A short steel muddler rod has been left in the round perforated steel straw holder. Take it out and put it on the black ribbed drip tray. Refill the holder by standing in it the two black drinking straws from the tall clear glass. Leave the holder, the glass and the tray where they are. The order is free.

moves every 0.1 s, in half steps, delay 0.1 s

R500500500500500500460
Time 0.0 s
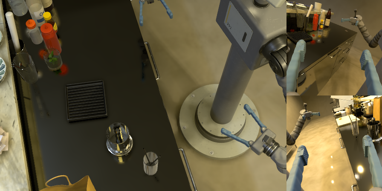C564 R512896532522507403403510479124e562941619 L586892411431507572571492570124e674938415

R495500486503502500460
R489502466506506499460
R479502433514512498500
R470504405520518498500
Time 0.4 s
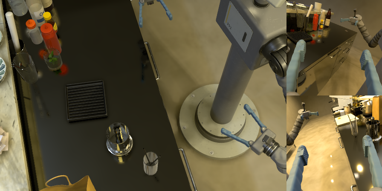C564 R511896529520509402402511481124e560941618 L586892411431507572571492570124e674938415

R462504384524522498500e427492461
R459504374525524497460e414490451
R458504368527526498468e404482440
R457504367527526498500e399474434
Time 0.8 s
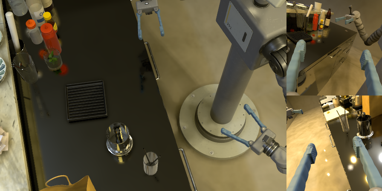C564 R505897509510523403401515494084e549940612 L586892411431507572571492569124e674938415

R457504367527526498500e395468423
R457504367527526498500e397462411
R457504367527526498500e398454400
R458504368527526498500e404448389
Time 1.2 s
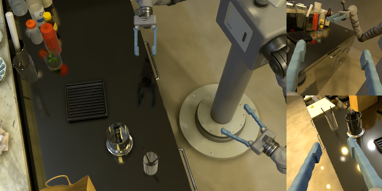C564 R498898486497538408402516510060e531935599 L586892411431507572571492569124e674938415

R457504370527526498500e410442381
R458504368527526498500e413424384
R458504368527526498500e412400395
R458506368527526498500e415378401
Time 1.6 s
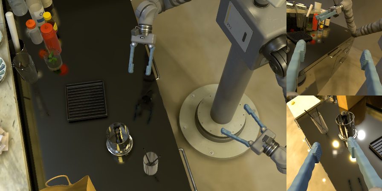C564 R491899464485552416405514526060e515925580 L586892411431507572571492569124e674938415

R457510370527526498500e424366400
R455516373527524498500e440364392
R452526376527524498500e459366387
R450536379527524498500e478372379
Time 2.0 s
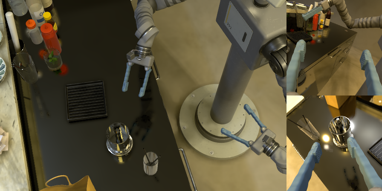C564 R484901441475565429410510541060e502904562 L586892411431507572571492569124e674938415

R451550388527524498500e495382379
R451562401527524498500e512396380
R455562424521520499500e519420398
R463554446516516500500e520444422
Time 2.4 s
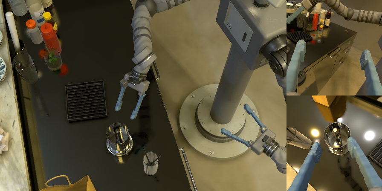C564 R476910422467576445416503555060e500883542 L586892411431507572571492569124e674938415

R475538470510510500500e515466451
hold
hold
hold
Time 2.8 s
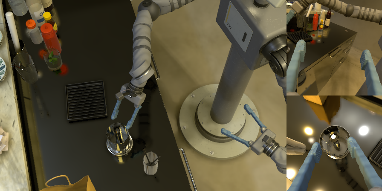C564 R472916417464580451420500559060e503875531 L586892411431507572571492570124e674938415

hold
R493516489
R486534479
R479554468
R474562465
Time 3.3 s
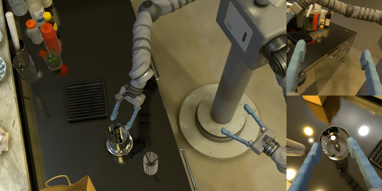C564 R471919415464580451420500559060e504876530 L586892411431507572571492570124e674938415

R476558469
R480546474
R487528485
R493512492
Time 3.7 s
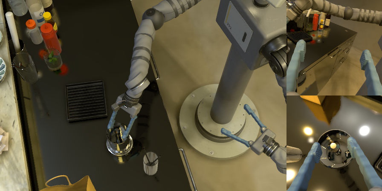C564 R467927410464580452420500559060e508881523 L586892411431507572571492570124e674938415

hold
R500500500500502500460
R500500500500502500460
R500500500500500500460
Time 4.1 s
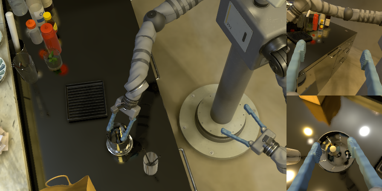C564 R466930409464580451420500560060e509882522 L586892411431507572571492570124e674938415

R500500500500500500460
R500500500500500500475
hold
hold
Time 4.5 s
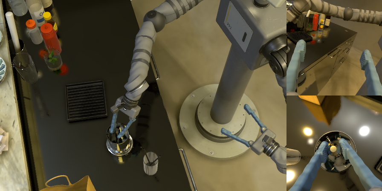C564 R466930409464580452420500560023e509882522 L586892411431507572571492570124e674938415

hold
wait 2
R500480500
R500454500500504500500
R500418500500506500500
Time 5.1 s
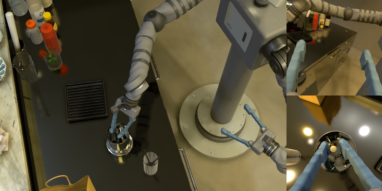C564 R466930409464580452420500560022e509882522 L586892411431507572571492570124e674938415

R500392500500508500500
R499376502500510500500
R496368505500510500500
R487372520500510500500
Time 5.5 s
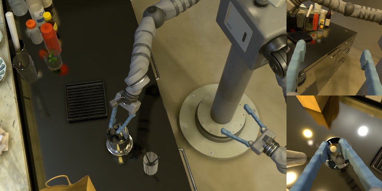C564 R466913409462580453423500563022e509872521 L586892411431507572571492570124e674938415

R473382537500510500500
R454410565500512500500
R438440586500512500500
R426472602500510500500e461496579
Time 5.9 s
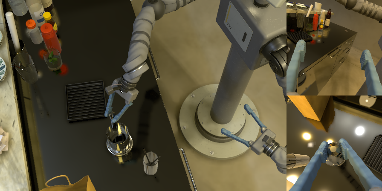C564 R462893414459580456427500568022e507859523 L586892411431507572571492570124e674938415

R421492608500510500500
R421504611500510500500
R421508611500512500500
R422516609500510500500
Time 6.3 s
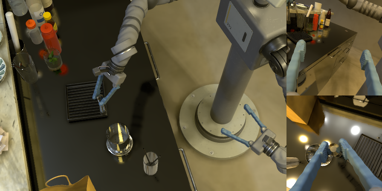C564 R449890432456579458431500572022e501859537 L586892411431507572571492570124e674938415

R423524608501510498500
R430544600501510498500
R434564591500512500500
R448590573500512500500
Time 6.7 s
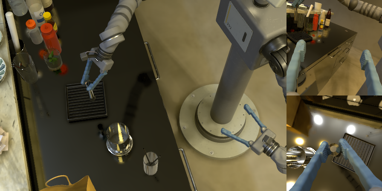C564 R436894451454580461436500577022e496862551 L586892411431507572571492570124e674938415

R460606558502512501500
R474616536502510501500
R486614522502508501500
R493596509500508500500
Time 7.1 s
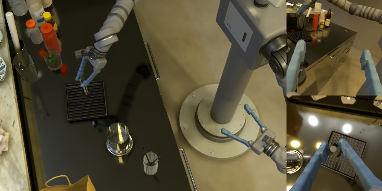C564 R428910461451580464441500581022e495872559 L586892411431507572571492570124e674938415

R499570504
R500540500
hold
R500504500
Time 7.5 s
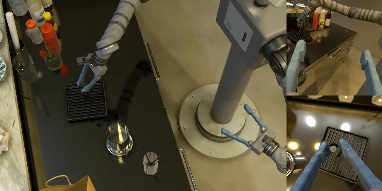C564 R427924462450579466444500583022e495879560 L586892411431507572571492570124e674938415

hold
hold
R500510503
R500522503
R500530503
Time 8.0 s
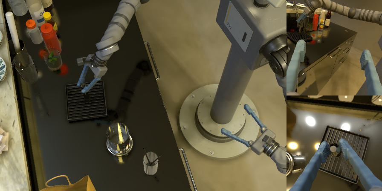C564 R427926463450580466444500583022e496880560 L586892411431507572571492570124e674938415

R499526502
R499516502
hold
hold
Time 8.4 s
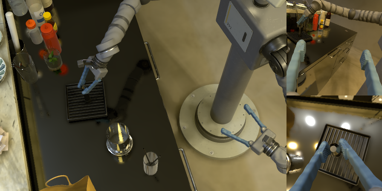C564 R427930463450580466444500583022e496882560 L586892411431507572571492570124e674938415

R500502500500500500530
hold
hold
hold
hold
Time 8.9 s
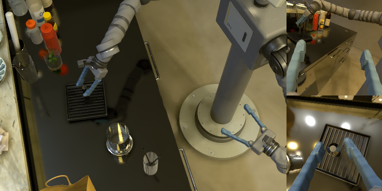C564 R427930463450579466444500583052e496882560 L586892411431507572571492570124e674938415

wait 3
R512482507 L477502497498492493460
R525460517 L451502495493482487460
R543430529 L425502492488472480460
R556414536e492462555 L412504489486466476460
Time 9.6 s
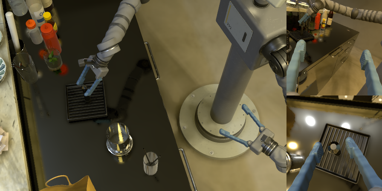C564 R428928464449579466444500583052e496881562 L583892411428510569568490572122e673938414

R562402541 L406504487485464473460
R562404541 L404504486485462473460e466478453
R551418535 L404504486485462473468e462470445
R539440525 L404504486485462473500e458462440
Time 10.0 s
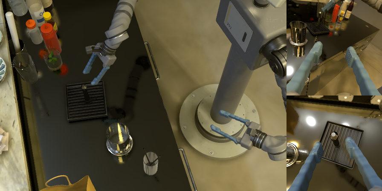C564 R438912470449579466444500583052e494874572 L567893409419527553551488585045e668935407

R522468514 L404504486485462473500
R511484506 L404502486484460475500
L404502486484460475500
L404502486484462475500e430412417
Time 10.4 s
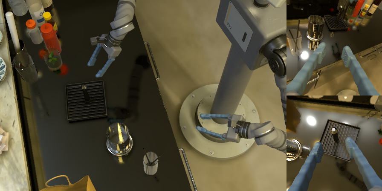C564 R443904474449579466444500583052e494869576 L551894406416544532530489595036e661927395

L405504484485462473500e414406422
L407506483485462473500e395408433
L409508480485460473500e381414448
L409512480484460475500
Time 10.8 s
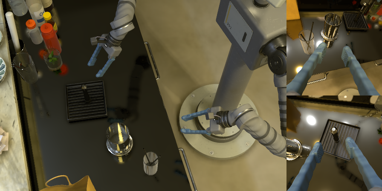C564 R443904474450580466444500583052e494869576 L534895404420560509507494600036e647911381

L410516478484462475500e372420476
L413522478484462475500e376414484
L416530475485462473500e386402490
L421538471485462473500e395388494
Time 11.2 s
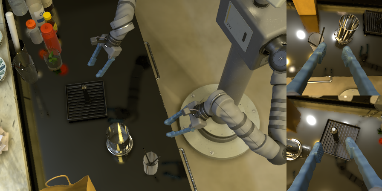C564 R443904474450580466444500583052e494869576 L521897401429570489487502599036e625897376

L427546466484464472500e404384503
L438552459483464474500e412392512
L453552463486468476500e424418519
L467546467489474481500e440442519
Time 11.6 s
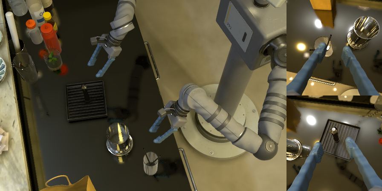C564 R443904474450580466444500583052e494869576 L506905395448579467466516592036e608879376

L483530479493482489500e463468514
hold
hold
hold
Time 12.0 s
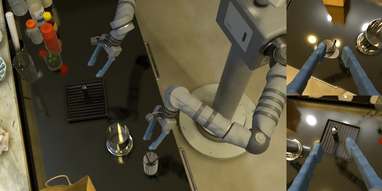C564 R443904474450579466444500583052e494869576 L502911391460581457456524586036e600871378

hold
L492516494e500498500
L484530485e499498502
L476548476e496494502
L472552471e495492503
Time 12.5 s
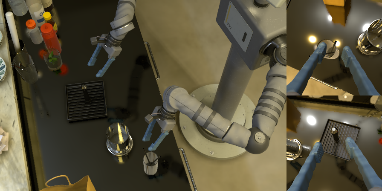C564 R443904474450579466444500583052e494869576 L501913390460581457456524586036e600871378

L475550473e495490503
L479540478e496492502
L488524486e497494500
hold
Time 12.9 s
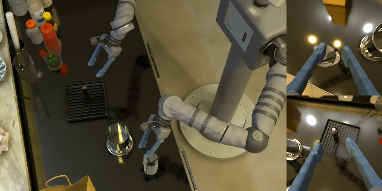C564 R443904474450579466444500583052e494869576 L496922385460581457456525586036e598869379

hold
L500502500500500500464
hold
hold
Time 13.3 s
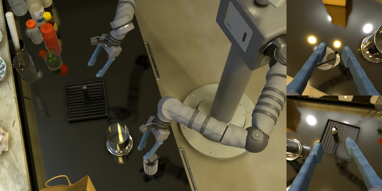C564 R443904474450579466444500583052e494869576 L496923384460581457456524586036e598869379

hold
hold
hold
hold
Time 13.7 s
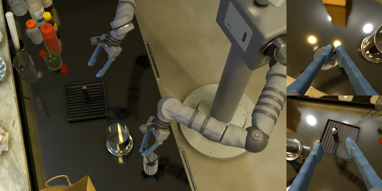C564 R443904474450579466444500583052e494869576 L496923384460581457456525586004e598869379

hold
L498478503500502500500e499478502
L494454508500504500500e496456502
L487420513498506499500
L483398515498506499500
L482382516498508499500
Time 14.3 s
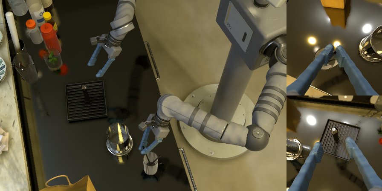C564 R443904474450579466444500583052e494869576 L495917385459581457458525587004e598864379

L480374520497508500500
R500500500 L477372523497508500500
L469376529497508500500
L453396547497508500500
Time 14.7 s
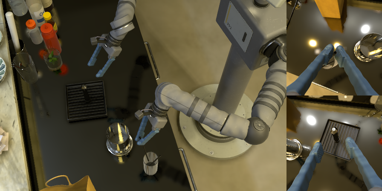C564 R443904474450579466444500583052e494869576 L491896389457580458462526589004e595852382

L435424566497508500500
L421460585496510499500
L412482593496510499500
L409498597497510500500
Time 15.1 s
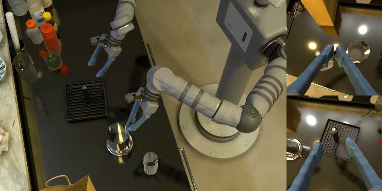C564 R443904474450579466444500583052e494869576 L483882397456580459466527590004e585844391

L409504597497508500500
L417518590496508502500
L427532580496508502500
L450544555498508503500e463514544
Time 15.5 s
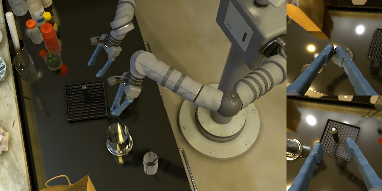C564 R443904474450580466444500583052e494869576 L466882415455580460471529591004e570843405

L471544531
L489532511
hold
L500506500500502500500
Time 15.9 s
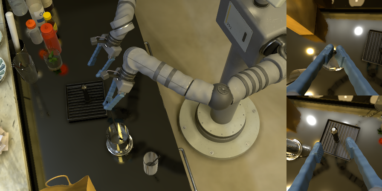C564 R443904474450579466444500583052e494869576 L459889422452579460474530592004e565845411

hold
hold
L500516500
L500534500
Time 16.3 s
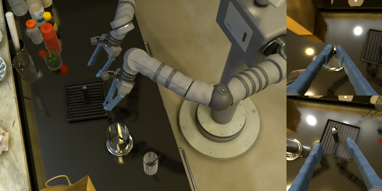C564 R443904474450579466444500583052e494869576 L459889422452579461474530592004e565846411

L500562500
L500582500
L500602500e496546492
L498612499e497544495
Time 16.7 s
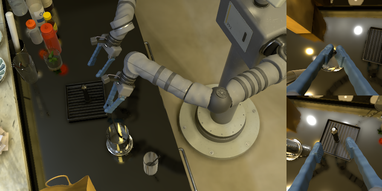C564 R443904474450579466444500583052e494869576 L459898422452579461474530592004e565850410

L500608500
L500596500
L500572500
L500552500
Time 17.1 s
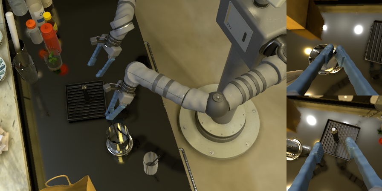C564 R443904474450579466444500583052e494869576 L459916422452579461474530592004e564858409

L500530500
hold
hold
hold
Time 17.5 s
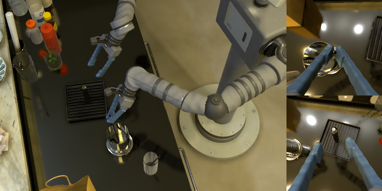C564 R443904474450579466444500583052e494869576 L459923422452578461474530592004e564862409

hold
L500500500500500500530
hold
hold
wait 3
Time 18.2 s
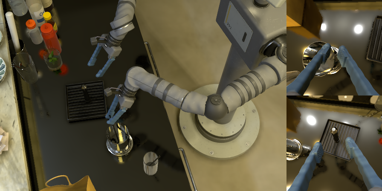C564 R443904474450579466444500583052e494869576 L459923422452579461474530592029e564862409

hold
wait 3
L511482509504498501500
L524462518508496503500
L545436527512492504500
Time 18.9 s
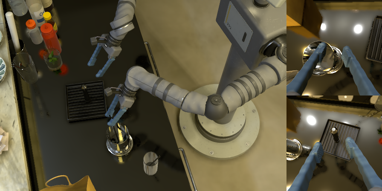C564 R443904474450579466444500583052e494869576 L460922423452579461474529592036e564862409

L561424525516490505500
L581430497519490505500
L595448463521488506500
L603470430521488506500
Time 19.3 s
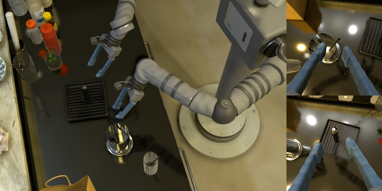C564 R443904474450579466444500583052e494869576 L471910425451580466468520593036e570855402

L602484418521488506500
L603492410521488506500
L601494409522488504500
L601494406522488504500
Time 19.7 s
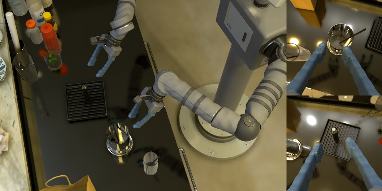C564 R443904474450579466444500583052e494869576 L488907412449582472461507592036e588855386

L600494408521488506500
L601494409521488506500
L599496410521488506500
L591500409521488506500
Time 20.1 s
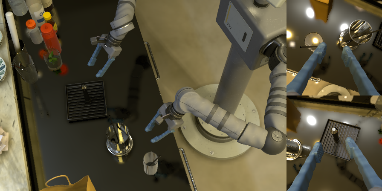C564 R443904474450579466444500583052e494869576 L504906398448582478455495589036e612860374

L581512413519490505500
L550524433515492504500
L522532456510494503500
L502526478
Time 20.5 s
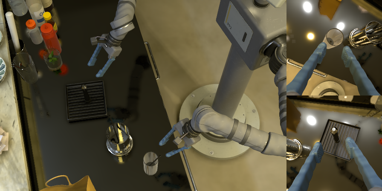C564 R443904474450579466444500583052e494869576 L518908383446583485450483585036e632864370

hold
hold
L498500499
hold
L497502500
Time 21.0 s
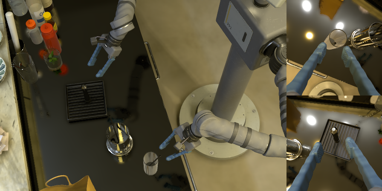C564 R443904474450579466444500583052e494869576 L518910381446583486449481584036e634866370

L488514499
L480530497
L468548493
L462556493
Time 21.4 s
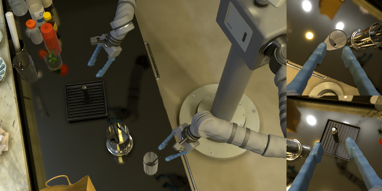C564 R443904474450579466444500583052e494869576 L516912380446583485449481584036e633867370

L463554492e469514504
L471542492
L484526495
hold
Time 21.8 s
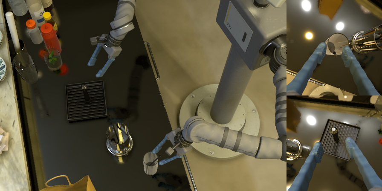C564 R443904474450579466444500583052e494869576 L510921379446583486449481584036e627869370

hold
L499500502500500500464
hold
hold
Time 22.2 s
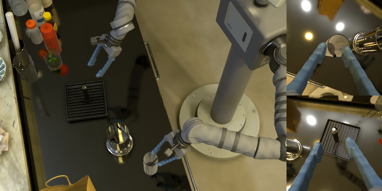C564 R443904474450579466444500583052e494869576 L509923379446583486449481584036e627870370

hold
hold
hold
hold
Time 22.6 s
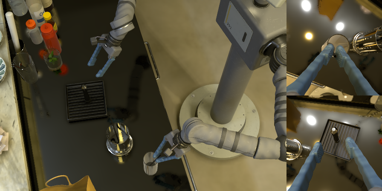C564 R443904474450579466444500583052e494869576 L509923379446583486449481584002e626870370

hold
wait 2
L504480498499502502500
L510454497499504502500
L515418494499508502500
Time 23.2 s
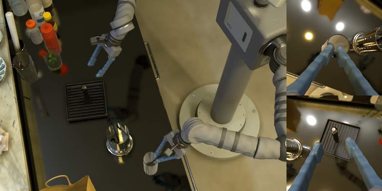C564 R443904474450579466444500583052e494869576 L509922379446583486449481584004e627870370

L519394495500510503500
L522376492500510503500
L522370494500512503500
L517368498500512503500
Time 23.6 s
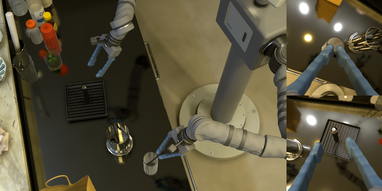C564 R443904474450579466444500583052e494869576 L513906378443582488454481587004e631864370

L505374507500512503500
L469400529500512503500
L434434552500512503500e428462515
L403468572499512502500
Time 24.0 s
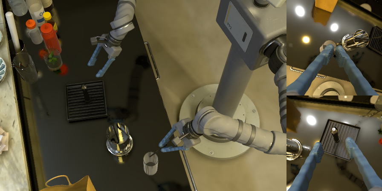C564 R443904474450579466444500583052e494869576 L514884379441580492461480590004e630858370

L391488577499512504500
L388500578499512504500
L390506576499512507500
L396518574499512504500
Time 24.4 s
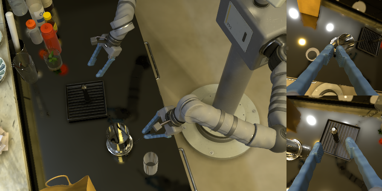C564 R443904474450579466444500583052e494869576 L496881391440580496468480592004e613853374

L408532565499512504500
L434544545499510504500
L463546524
L487532507
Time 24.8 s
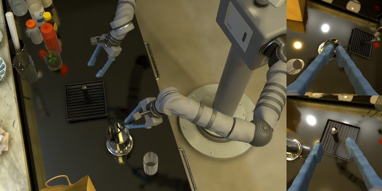C564 R443904474450580466444500583052e494869576 L480885403439579500475480595004e598855380

hold
hold
hold
L502518501501502498500
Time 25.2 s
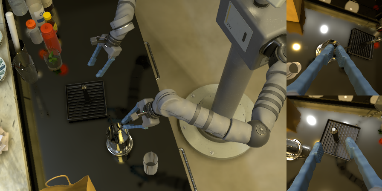C564 R443904474450579466444500583052e494869576 L478889403437578501476479595004e597858380

L502538501
L500564500502502494500
L500584500501502493500
L500602500502502491500
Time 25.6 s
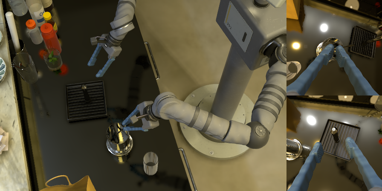C564 R443904474450579466444500583052e494869576 L478896403439579502476479595004e597860380

L502612501501502493500
L501606498501500496500
L500594500
L500572500
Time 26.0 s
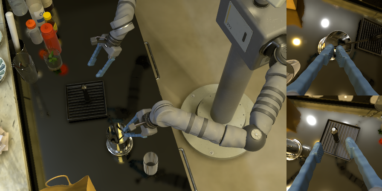C564 R443904474450579466444500583052e494869576 L478914404442581503476480595004e596868380

L500552500
L500530500
hold
hold
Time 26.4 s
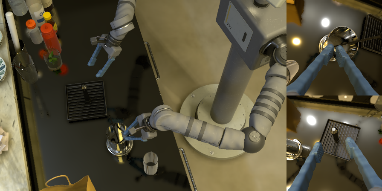C564 R443904474450579466444500583052e494869576 L478923404442581503476480595004e596873380

hold
L500500500500500500530
hold
hold
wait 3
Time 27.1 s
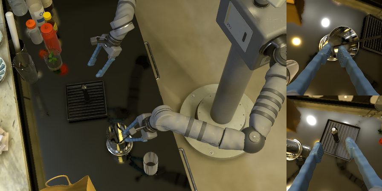C564 R443904474450579466444500583052e494869576 L478923404442581503476480595027e597874380

L503496500
L514482498
L528460499
L548432497
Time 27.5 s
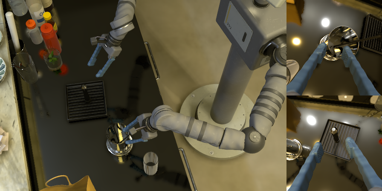C564 R443904474450579466444500583052e494869576 L479922403442581503476480595036e597873380

L564412496
L571400494
L572400495
L558416497
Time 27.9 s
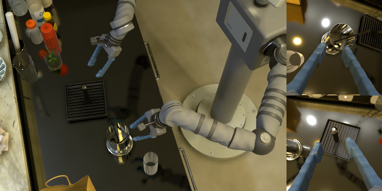C564 R443904474450579466444500583052e494869576 L488909403442581503476480595036e605867376

L544438499
L524466498
hold
hold
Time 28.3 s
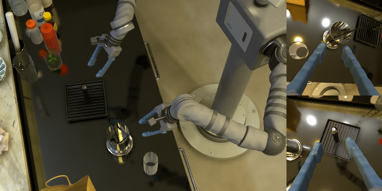C564 R443904474450579466444500583052e494869576 L497897403442581503476480595036e612862374

hold
L500500500
hold
hold
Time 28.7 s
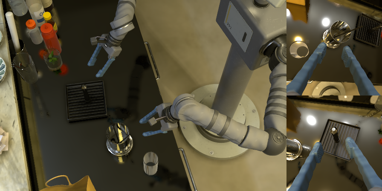C564 R443904474450579466444500583052e494869576 L497897402442581503476480595036e612861374

hold
hold
hold
hold
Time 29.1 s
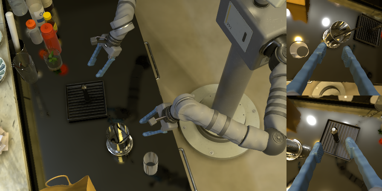C564 R443904474450579466444500583052e494869576 L497897402442581503476480595036e612861374

done
